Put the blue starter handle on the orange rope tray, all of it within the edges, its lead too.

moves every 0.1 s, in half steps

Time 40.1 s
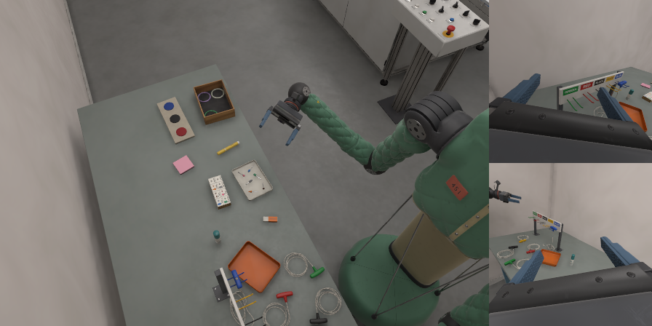C557 R517781457451507413419459542110e636857475 L533788255401507515516515598110e673858302

R503496499 L503498499
R501496494501502498500
R497498488503506495500
R491498476504512487500
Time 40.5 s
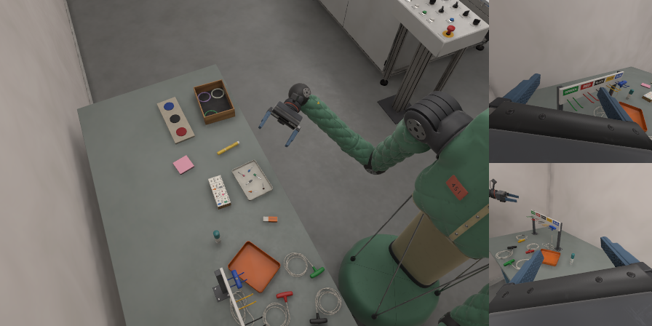C557 R516781456449510415419462544110e636857475 L533788255401507515516515598110e673857302

R485500462505518480500
R482500454506522478500
R479500450507524477500
R480502448508524475500e473500496
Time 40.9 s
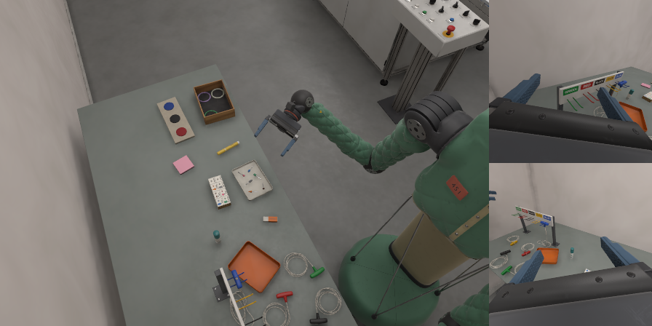C557 R511782445438524425421473556110e634857476 L533788255401507515516515598110e673857302

R480504444508524475500e463502489
R480504440508524475500
R480506435508524475500 L504496500
R483508434508524475500
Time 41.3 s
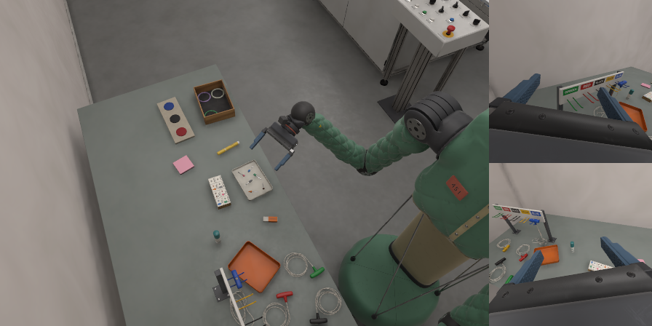C557 R506784432432540438429485569110e626857474 L533788255401507515516515598110e673858302

R483508428508524475500e434502462
R483512419506526474500e427502449
R483514410508524475497e426502442
R485516402507524477500
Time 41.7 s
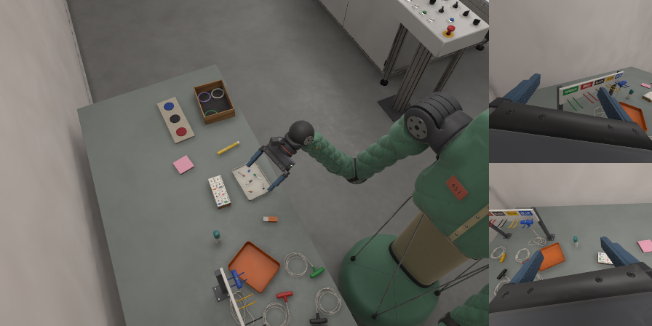C557 R501787413431556454441494581110e612858464 L533788255401507515516515598110e673858302

R486516400506522478493e426490465
R488520399505518480500e418474519
R489522402505516485496e411462548
R492524401504514487500e407454546 L504496502
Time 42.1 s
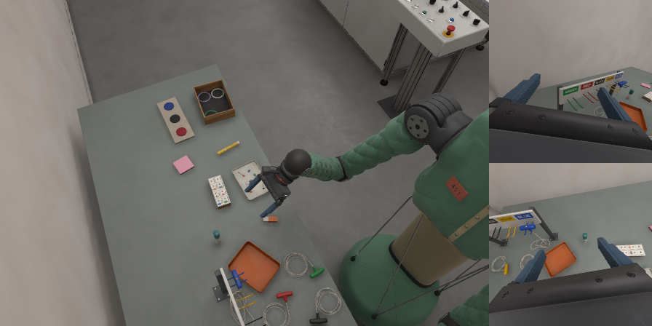C557 R498793391434567466453498588099e595853464 L533788255401507515516515598110e673858302

R493524399502510487496e403450536
R492526396502508492500e401448526
R494528395501506494496e392436531
R497526394500504496500e385420532
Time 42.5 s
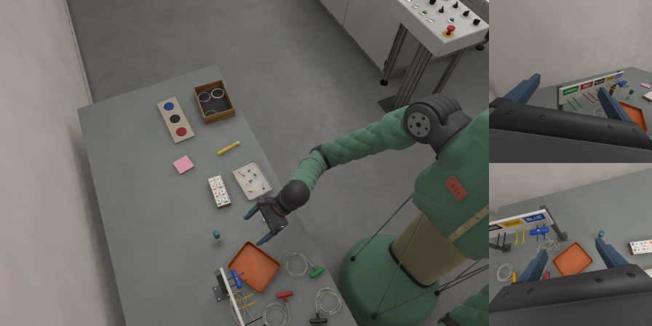C557 R495799368436571472460499592091e573841472 L533788255401507515516515598110e673858302

R498528397499502497500e384412520
R499526409499502497500e399424503
R498522420499500497497e413434487
R501516438498500499500e439452484
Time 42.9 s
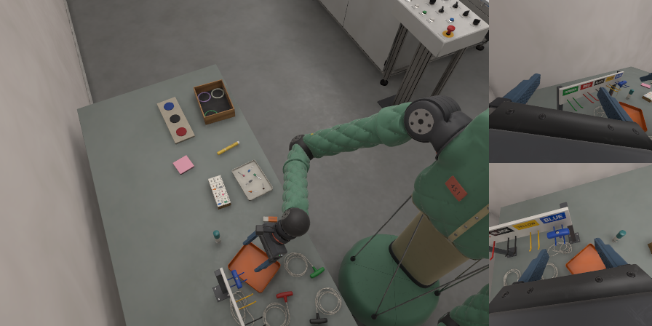C557 R494805349435572474462499593088e551824473 L533788255401507515516515598110e673858302

R503510457e460468486
R503504475e477482487
hold
hold
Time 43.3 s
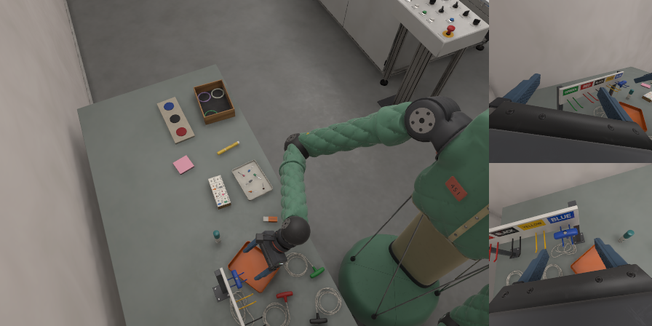C557 R494807344435572474462500593088e546820472 L533788255401507515516515598110e673858302

hold
R503498499
hold
hold
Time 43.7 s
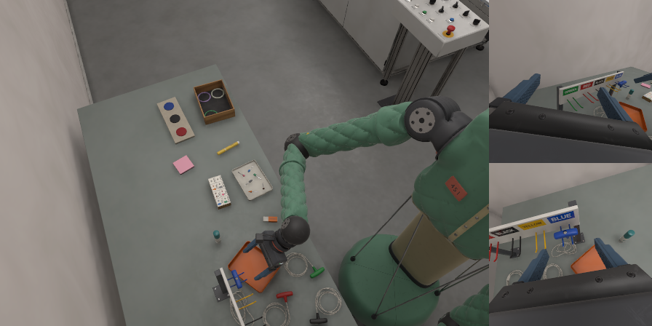C557 R494807344436572473462500593088e546820472 L533788255401507515516515598110e673858302

R505494498
hold
hold
R501498498
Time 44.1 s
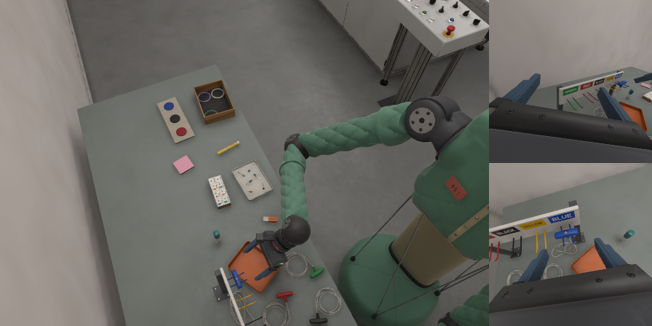C557 R494807344436572473462500593088e546820472 L533788255401507515516515598110e673858302

R495504491e493496492
R487512485500500500497e486490491
R476524480e485488490
R470532475e484486488
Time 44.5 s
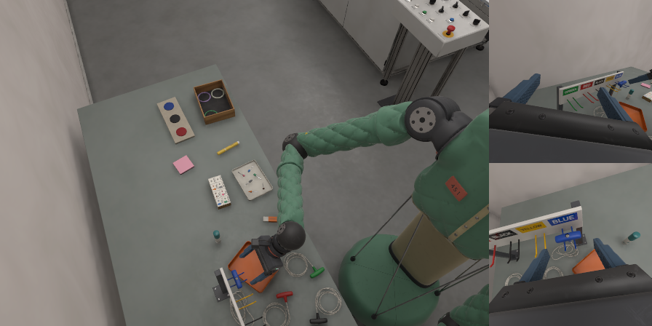C557 R490811341436572474462500593085e544818471 L533788255401507515516515598110e673858302

R471530477e484488488
R476526482e487490490
R478524485e489492490
R480522486e490492489
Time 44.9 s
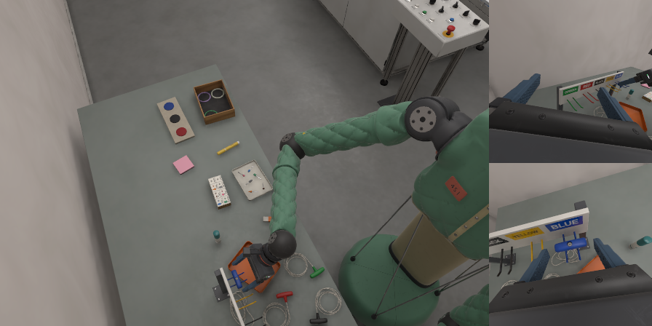C557 R484818337436572474462500593085e541815470 L533788255401507515516515598110e673858302

R481522489e492494489
R485516490e494496490
R494508495
hold
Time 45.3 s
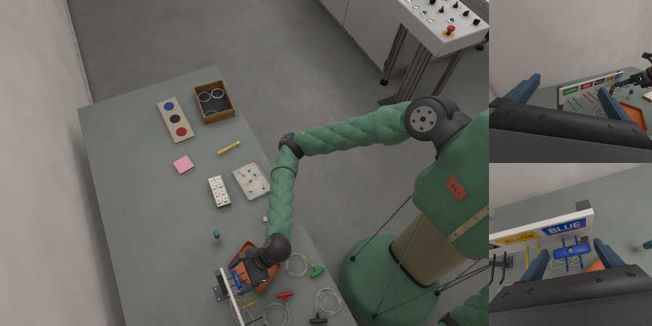C557 R480821335436572473462500593085e540814469 L533788255401507515516515598110e674858302

hold
R503496499500500500497
R503496499
hold
hold
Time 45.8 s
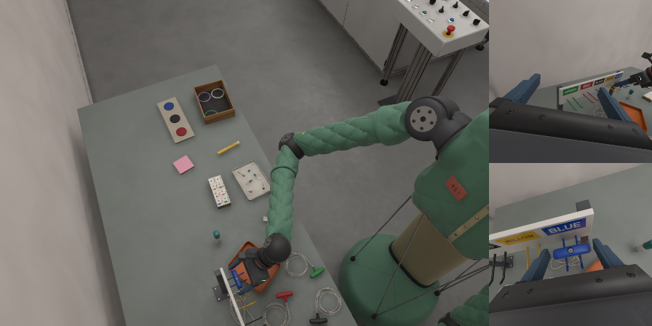C557 R481821335436572473462500593082e540814469 L533788255401507515516515598110e674858302

R502496501500500500497
hold
R504496500502500501497
hold
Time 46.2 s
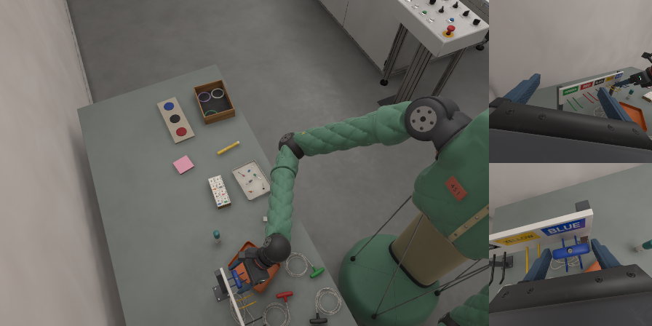C557 R480821335436572474462500593076e540814469 L533788255401507515516515598110e674858302

R503496499500500500497
hold
R503498499500500500497
hold
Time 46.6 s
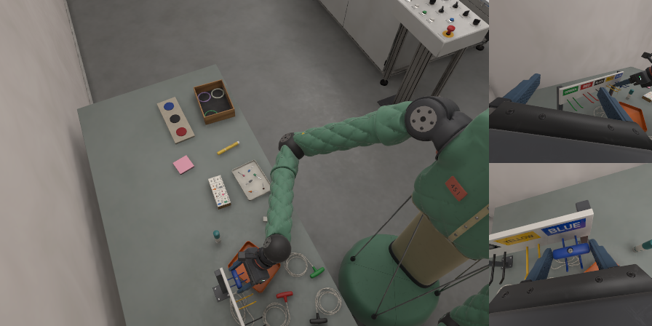C557 R480821335436572474462500593070e540814469 L533788255401507515516515598110e674858302

R503496499499500502497
hold
R504496500500500500497
hold
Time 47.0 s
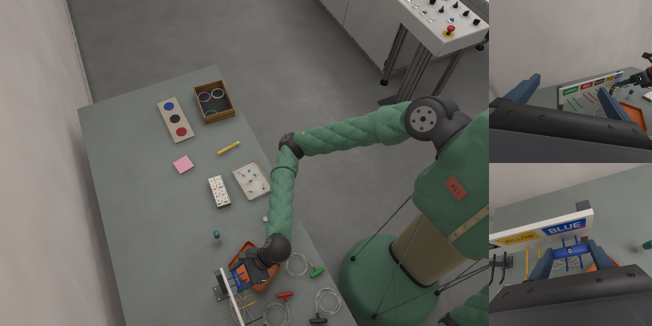C557 R481821335436572474462500593065e540814469 L533788255401507515516515598110e674858302

R503496499500500500497
hold
hold
hold
R506486501
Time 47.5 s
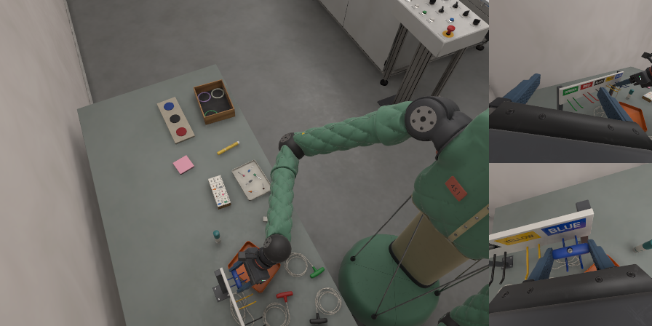C557 R480821335436572474462500593065e540814469 L533788255401507515516515598110e674858302

R512472503
R523462509
R536460513
R552462520
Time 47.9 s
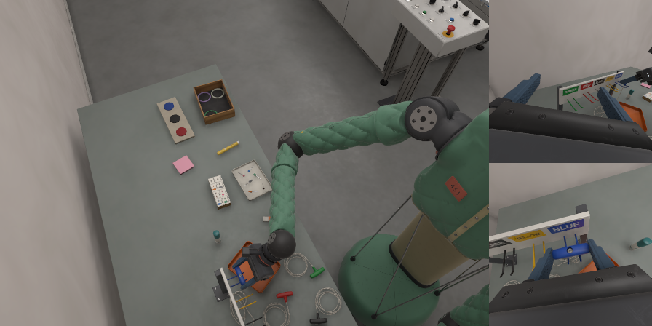C557 R485815337436572473462500592065e539813470 L533788255401507515516515598110e674858302

R563462526
R555448524500498500500
R540428519
R522408515502496501500
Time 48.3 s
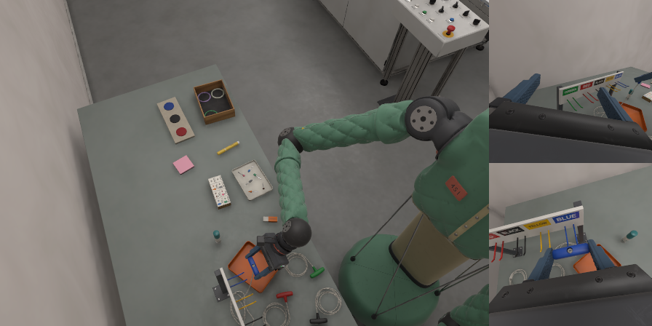C557 R496803342436572473461500592065e538811473 L533788255401507515516515598110e674858302

R508396511502494501500e451440496
R502390510501494498500e442420501
R500390509501494498500e453434491
R502390510500494500500e454430494
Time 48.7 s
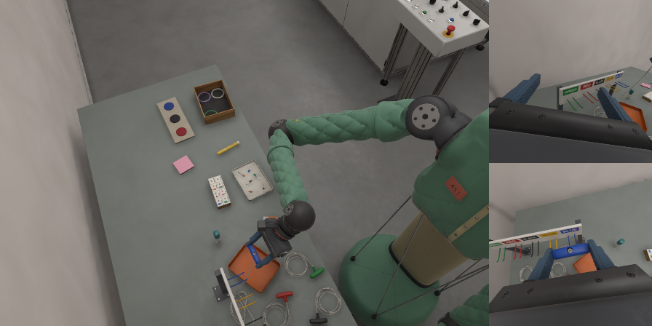C557 R496781345437572470457500590065e528797473 L533788255401507515516515598110e674857302

R503390508e452420499
R502390510500496500500e460430490
R503390508500494500500e469446481
R501392507500494500500
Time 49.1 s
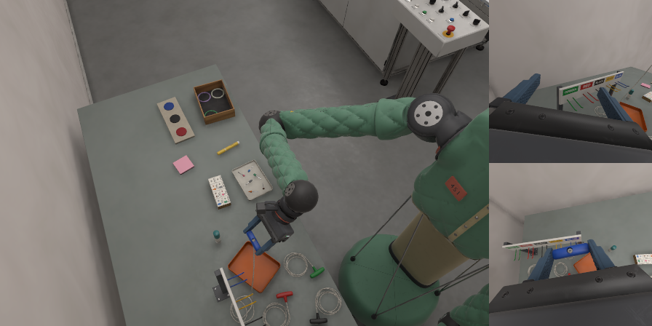C557 R496757347438572468453500589065e519781472 L533788255401507515516515598110e674858302

R501388507500494500500
R503390508500494500500
R503388508500494500500
R503394508500494500500e473422496
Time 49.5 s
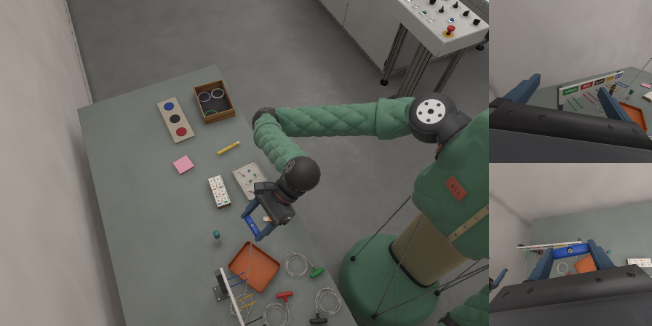C557 R496734349440572465449500586065e513770466 L533788255401507515516515598110e674858302

R502394510500496500500e475416497
R503394512500496500500e480434486
R504394506500494500500e482422496
R504396506500494500500e486416498
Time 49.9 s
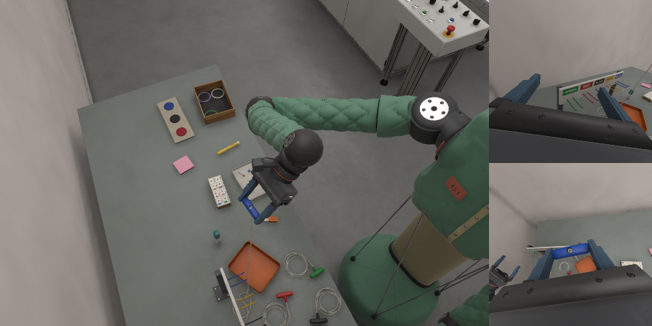C557 R496711351442572463446500584065e508750466 L533788255401507515516515598110e674858302

R502392510500494500500e487432490
R503392508499494502500e492422494
R503394508499496502500e495418497
R504396511500496500500e496426494 Le491498496
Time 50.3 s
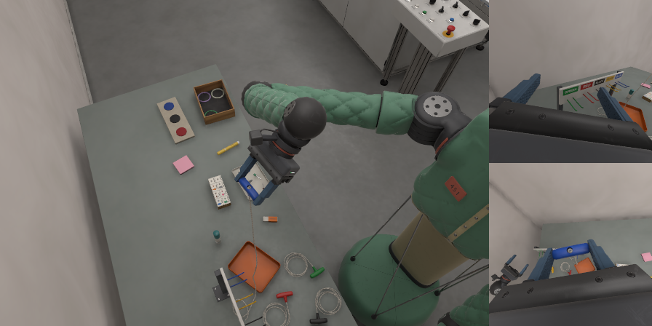C557 R495688353443572460443500582065e506732465 L533788255401507515516515598110e673858302

R505394509500494500500e501420503
R504392506499494502500e504418502
R505392509499494502500e507420503
R505390509498494499500e515408511
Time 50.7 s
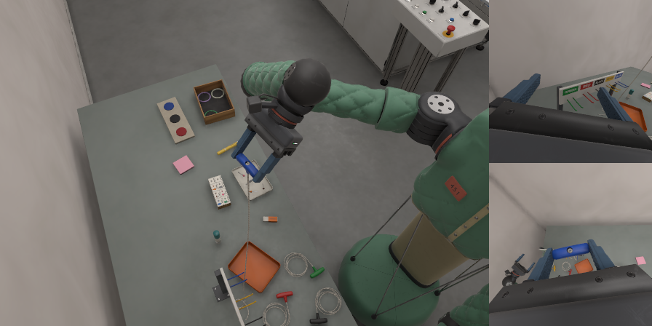C557 R495665355445572458439500579065e507712465 L533788255401507515516515598110e674858302

R504390511500494500500e517410510
R504388511499494502500e523404511
R504390506499494502500e533396520
R505390509498496499500e536400517
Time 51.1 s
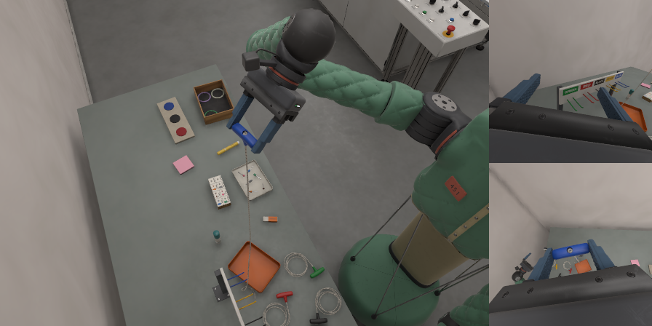C557 R495642357447572456436500577065e513690470 L533788255401507515516515598110e674858302

R505390509498496499500e534410507
R504400506499494502500e529426496
R504414506e518448484
R502436505499496502500e512464484
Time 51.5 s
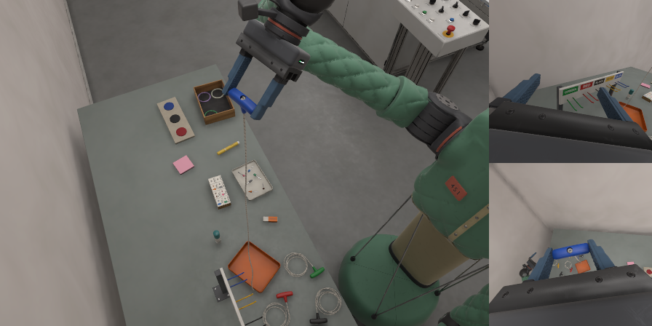C557 R495621359448572454433500575065e520672470 L533788255401507515516515598110e674858302

R504454502e515466496
R504474502e512476503
R505486503
hold
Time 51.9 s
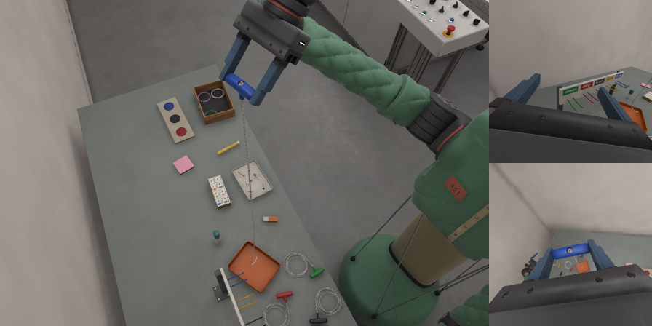C557 R495615360449572453432500574065e523666471 L533788255401507515516515598110e674857302

hold
R506498496
hold
hold
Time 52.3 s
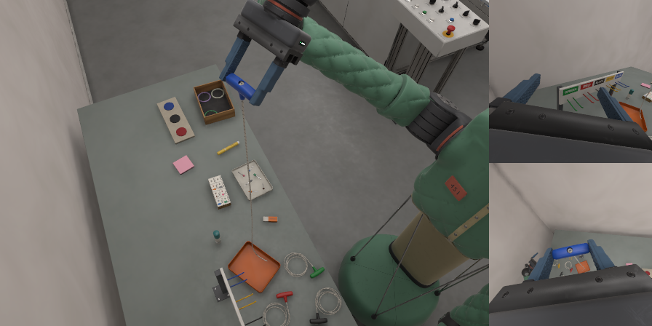C557 R495615360449572453432500574065e523667471 L533788255401507515516515598110e674857302

R510496498
hold
hold
hold
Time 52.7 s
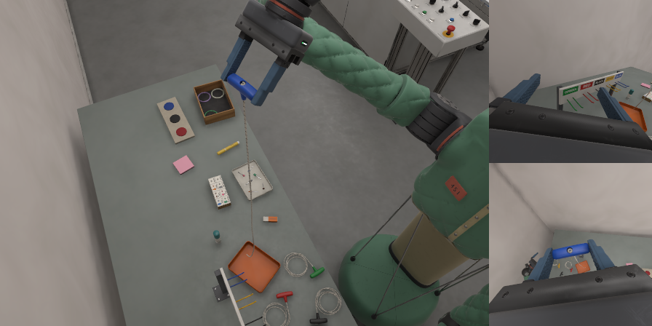C557 R495615360448572453432500574065e523666471 L533788255401507515516515598110e674857302

hold
hold
hold
hold
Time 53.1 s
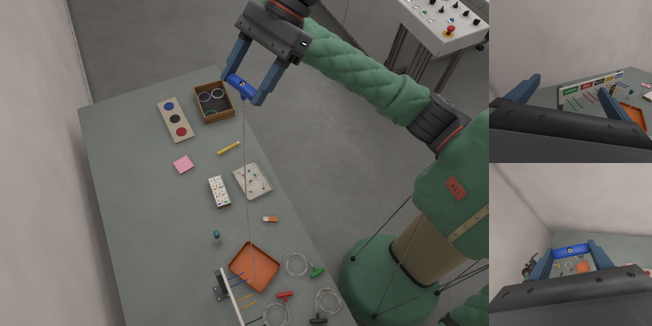C557 R495615360449572453432500574065e523666471 L533788255401507515516515598110e674857302

hold
hold
hold
hold
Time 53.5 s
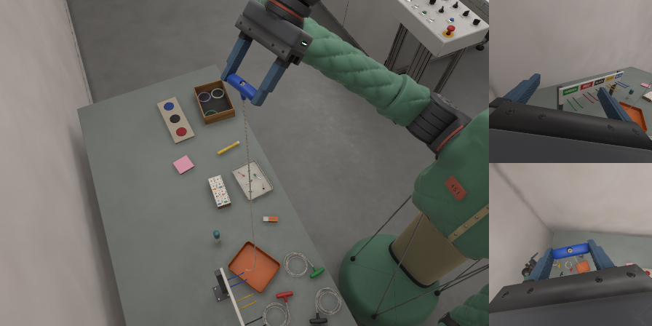C557 R495615360448572453432500574065e523666471 L533788255401507515516515598110e674857302

hold
hold
hold
hold
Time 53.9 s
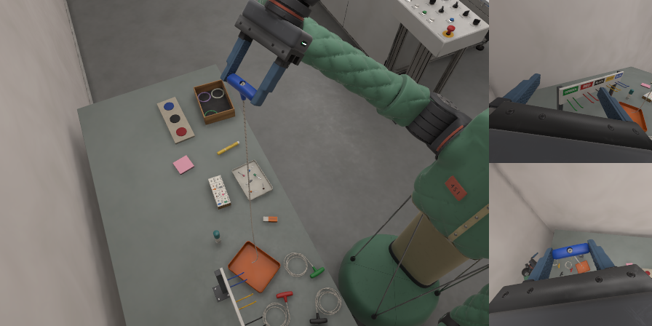C557 R495615360448572453432500574065e523666471 L533788255401507515516515598110e674857302

hold
hold
hold
hold
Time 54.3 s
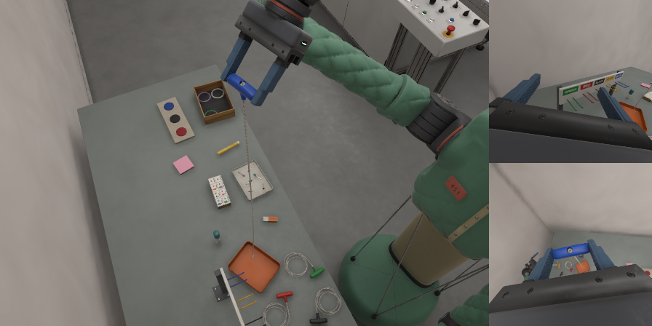C557 R495615360448572453432500574065e523666471 L533788255401507515516515598110e674857302

R505508498
R505524498501500498500
R504542500
R504556500
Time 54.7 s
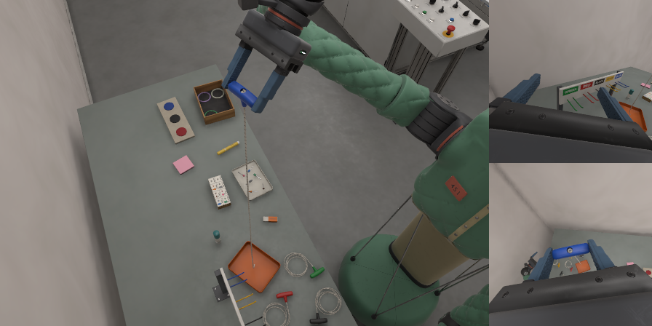C557 R495621359449572453432500574065e522670473 L533788255401507515516515598110e674857302

R504562500
R505564498503500499500
R505562498
R505562498
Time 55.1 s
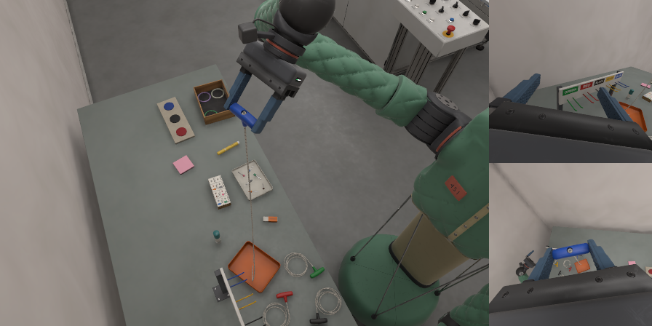C557 R495635360449573454433500574065e520678478 L533788255401507515516515598110e674857302

R505564498501500498500e494538522
R504562500e496534522
R504564500
R504562500501498498500
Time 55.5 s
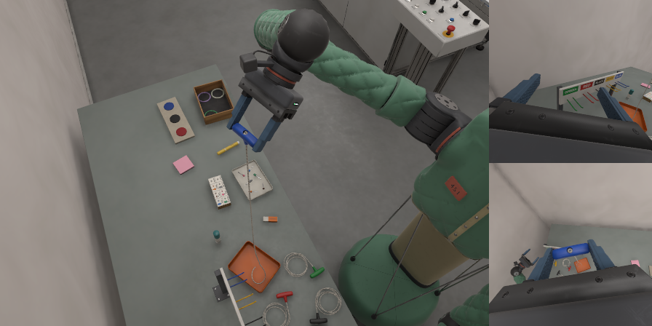C557 R495650359450573454433500574065e520685484 L533788255401507515516515598110e674857302

R505564498
R504562497503500499500
R505564498
R505564498501500498500
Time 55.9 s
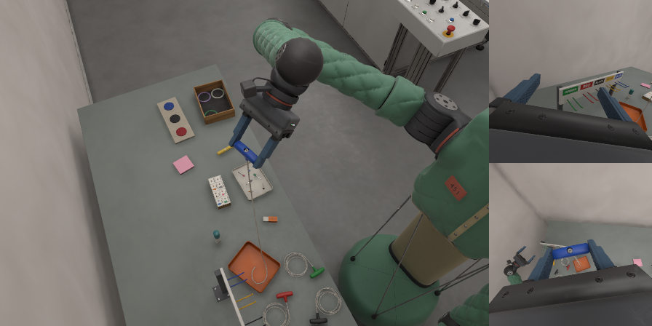C557 R495665359450574455432499574065e519693488 L533788255401507515516515598110e674857302

R504564500e500532518
R504564500501500498500e502528519
R504562500
R505564498
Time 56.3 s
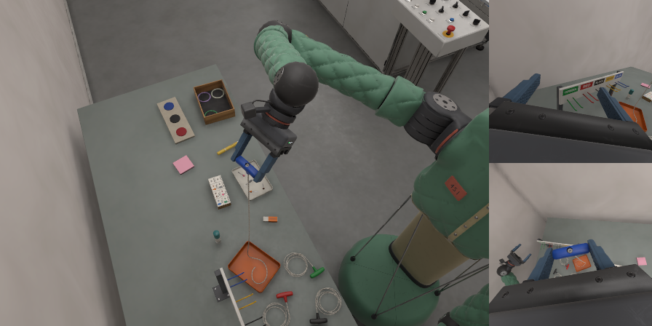C557 R495680359451575455432500574065e520699494 L533788255401507515516515598110e674858302

R504564497501500498500
R503564499
R503562499503500499500
R504562500
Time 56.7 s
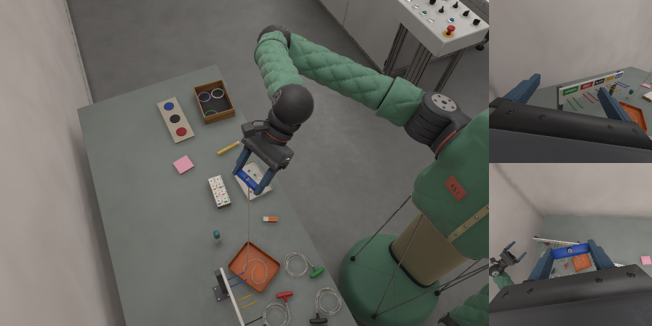C557 R495695359452576456433500574065e520706497 L533788255401507515516515598110e674858302

R505564498e502528514
R505562498e504524515
R504562500501500498500
R504562500
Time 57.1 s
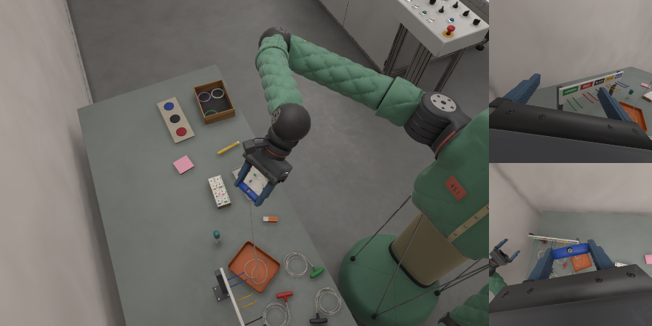C557 R495710359452576457433500574065e522711501 L533788255401507515516515598110e674858302

R504562497
R504564497501500498500
R504566500
R504562500e503524508
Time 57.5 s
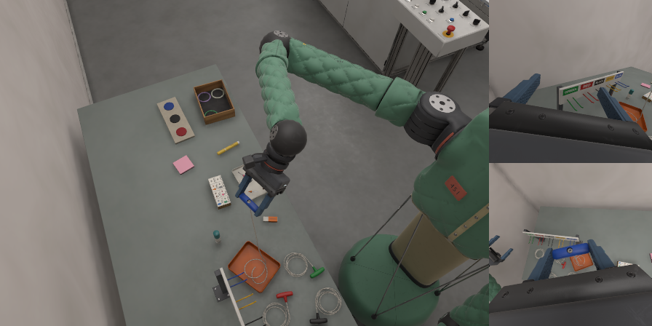C557 R495725359453577457433500574065e522717503 L533788255401507515516515598110e674858302

R504562500503500499500e501520507
R504562500e499524502
R504562497e500524504
R503566499
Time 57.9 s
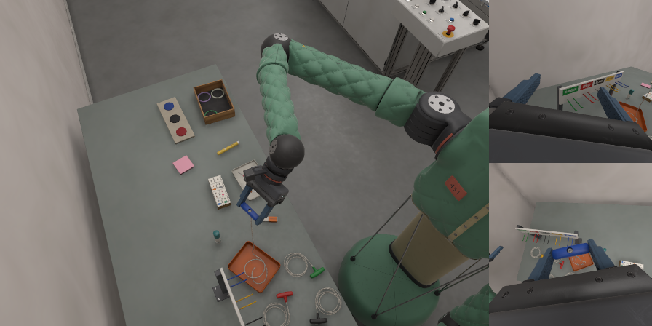C557 R495739359454578458433500574065e523721505 L533788255401507515516515598110e674858302

R503564499
R504562500501500498500
R504564500
R503562499
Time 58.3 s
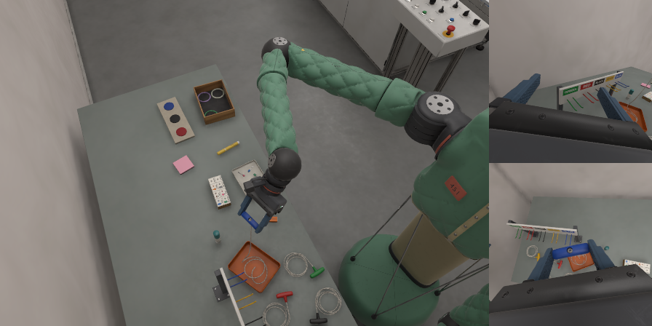C557 R495754359454578458433500574065e524726507 L533788255401507515516515598110e673858302

R503564499503500499500e497520496
R505562498e497518496
R505564498e498520499
R504562500
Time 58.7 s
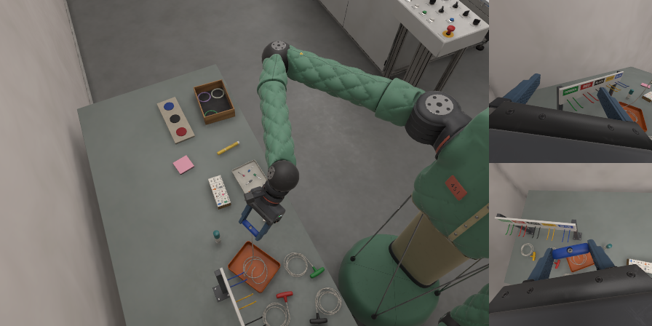C557 R495769359455579459433500574065e524730507 L533788255401507515516515598110e674857302

R503562499501500498500
R503564499
R503564499
R504562500
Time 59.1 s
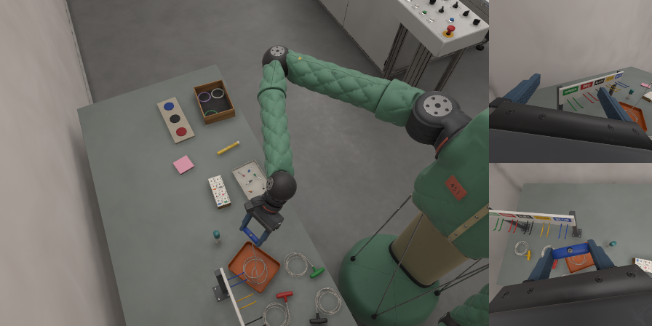C557 R494784359456580459433500574065e524736507 L533788255401507515516515598110e674857302

R504562500503500499500e494522488
R503564499e494518490
R503562499e495522487
R503564499e495524487
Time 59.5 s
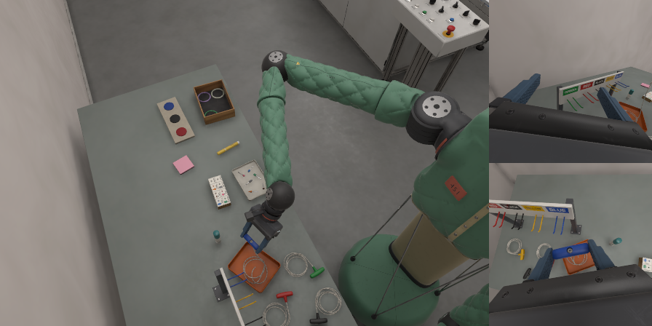C557 R494799359456581460433500574065e524740506 L533788255401507515516515598110e674858302

R503564499500500500500
R504564502501500498500
R503562499
R503562499
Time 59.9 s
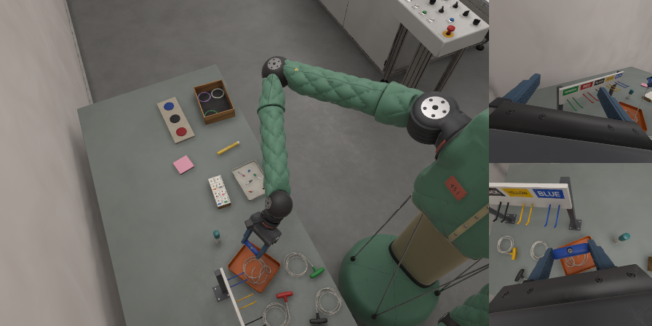C557 R494814359457581461433500574065e524746504 L533788255401507515516515598110e674858302

R503562499502500501500e494526484
R503564499503500499500e493522483
R503564499e493524481
R504562500e495526482
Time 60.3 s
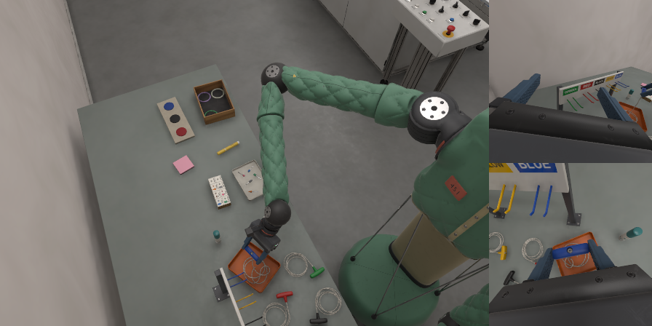C557 R494829359458582461433500574065e523751502 L533788255401507515516515598110e674858302

R504562500
R503564499501500498500
R502564501
R503560499
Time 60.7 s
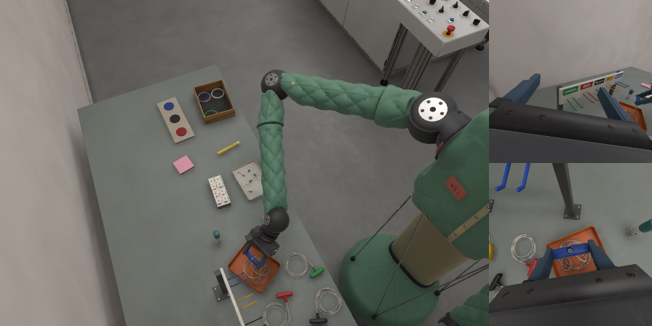C557 R494843359458583462433500574065e523757499 L533788255401507515516515598110e674858302

R503548499
R504530500e494512484
R502512501
hold
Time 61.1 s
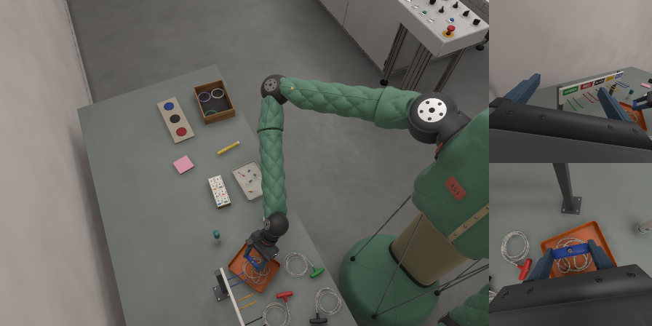C557 R494851359458582462433500574065e523760497 L533788255401507515516515598110e673858302

hold
R504496500
hold
hold
R500496500
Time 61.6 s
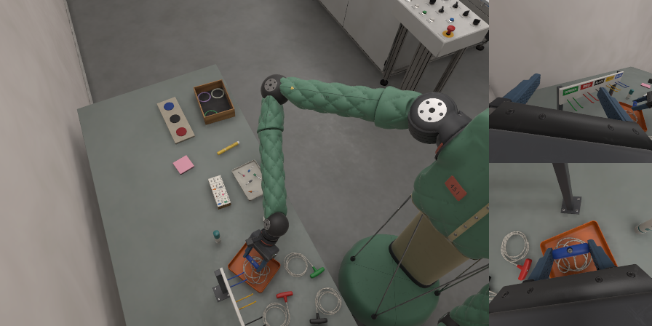C557 R494851359458582462433500574065e523760497 L533788255401507515516515598110e673858302

R499496502
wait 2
R503496499
hold
R503502499502500501496
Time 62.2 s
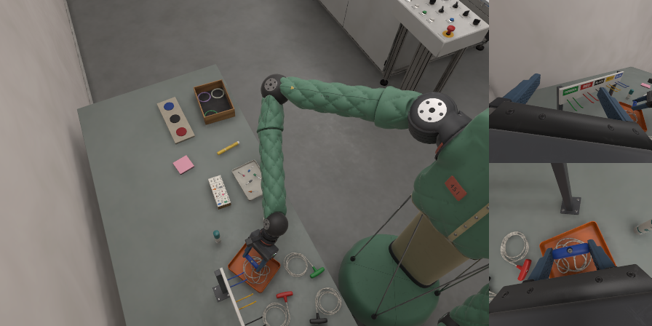C557 R494851359458582462433500574065e523760498 L533788255401507515516515598110e673858302

R504514502503500499509
R504528502
R504542502501500498500
R504548502504500497500
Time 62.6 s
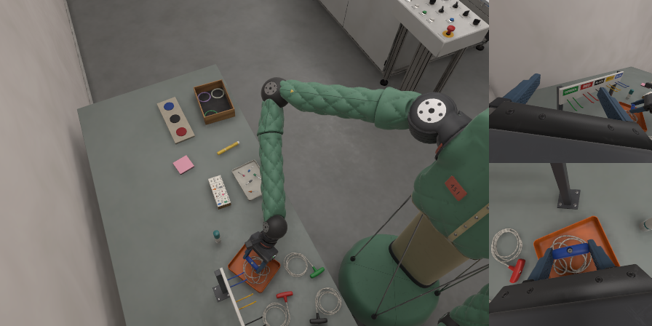C557 R494859360460584463433500574065e523763496 L533788255401507515516515598110e673858302

R503546499
R498536495501500498500e493516477
R497526492e491510476
R492516489
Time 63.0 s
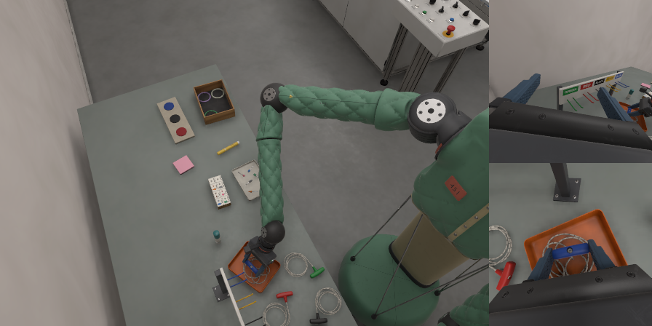C557 R493867358461585464433500574065e522767493 L533788255401507515516515598110e674858302

R492514489
R493510492
R498506495500500500509
hold
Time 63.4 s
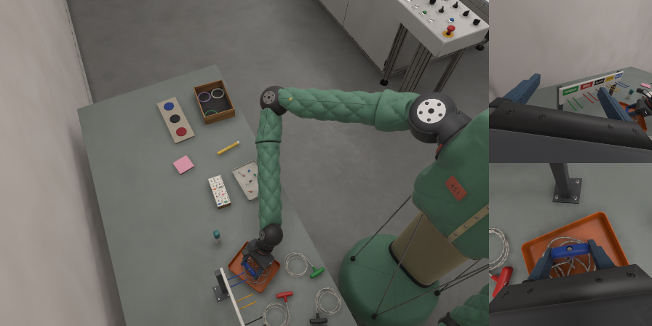C557 R491869357461584464433500574065e522768490 L533788255401507515516515598110e674858302

R502498501
hold
hold
hold
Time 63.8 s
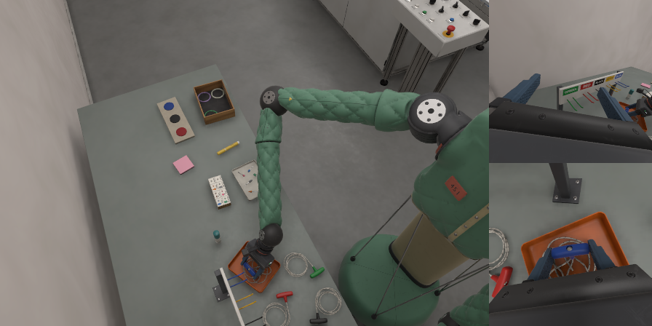C557 R491869357461584464433500574065e522768490 L533788255401507515516515598110e674858302

hold
R503498499502500501517
hold
hold
hold
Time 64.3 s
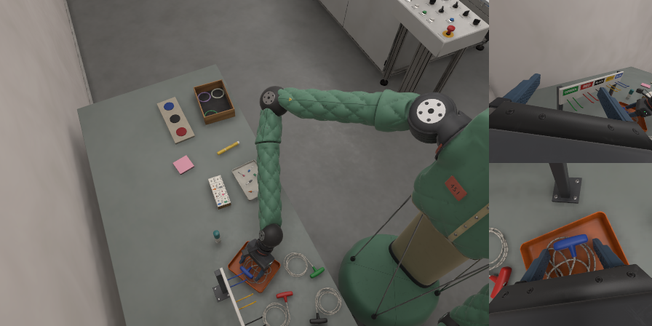C557 R491870357460585464433500574082e522768490 L533788255401507515516515598110e674858302

R504494500
R505484503
R509474504
R514458509
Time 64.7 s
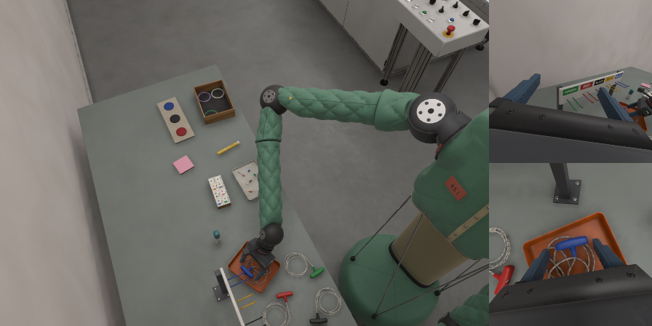C557 R492867357460585464433500574082e522767491 L533788255401507515516515598110e674858302

R517448515
R520440518497500501500e504472524
R523438517e504470524
R527428522496500505500e510470534
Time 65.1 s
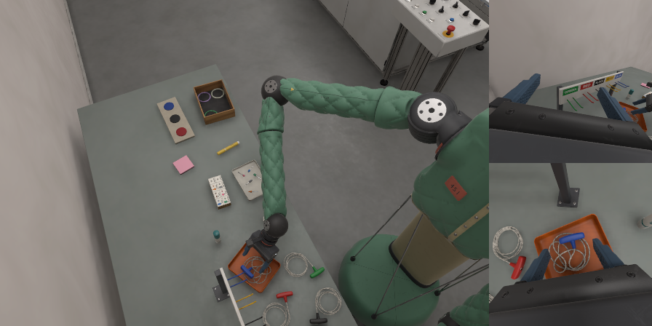C557 R496855361460584463433500574082e524761498 L533788255401507515516515598110e674858302

R532420526495500506500e516470541
R535412530494500508500e521470548
R536412531494500508500e523468549
R534418527494500508500e522472542
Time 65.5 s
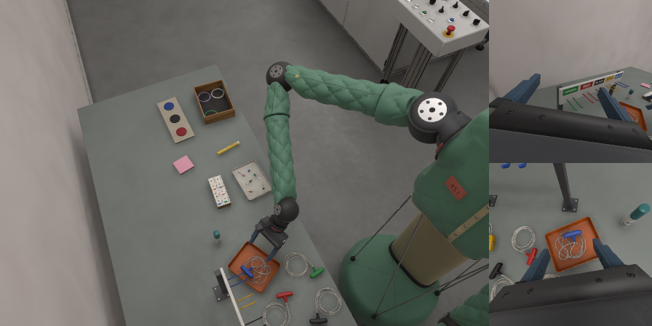C557 R503837368455580460433500574082e529754510 L533788255401507515516515598110e674858302

R527432522495500506500e518474533
R519454516496500505500
R514468509
R509482504
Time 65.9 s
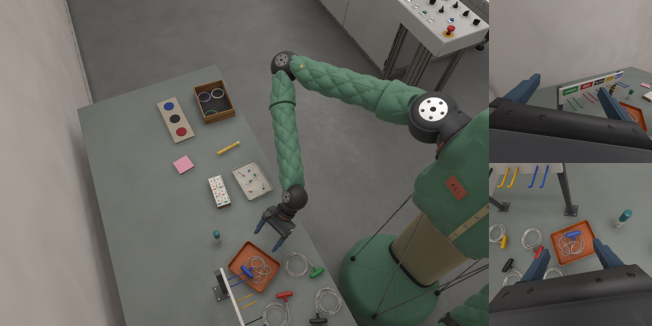C557 R507826371452577457433500574082e533749516 L533788255401507515516515598110e673858302

hold
hold
hold
hold
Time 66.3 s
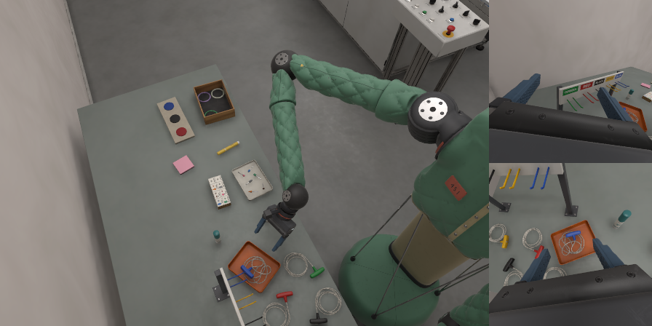C557 R507825372452577457433500574082e533749516 L533788255401507515516515598110e673858302

hold
hold
hold
hold
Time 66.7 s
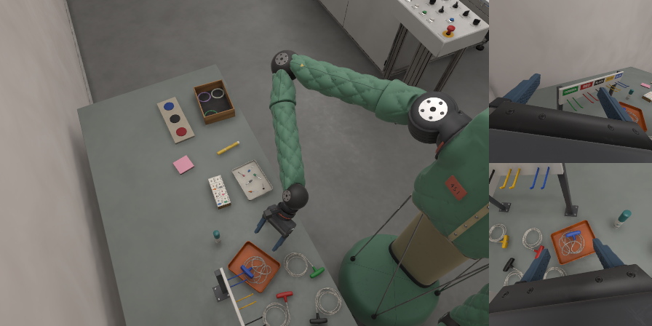C557 R507825372452577457433500574082e533749516 L533788255401507515516515598110e673858302

done
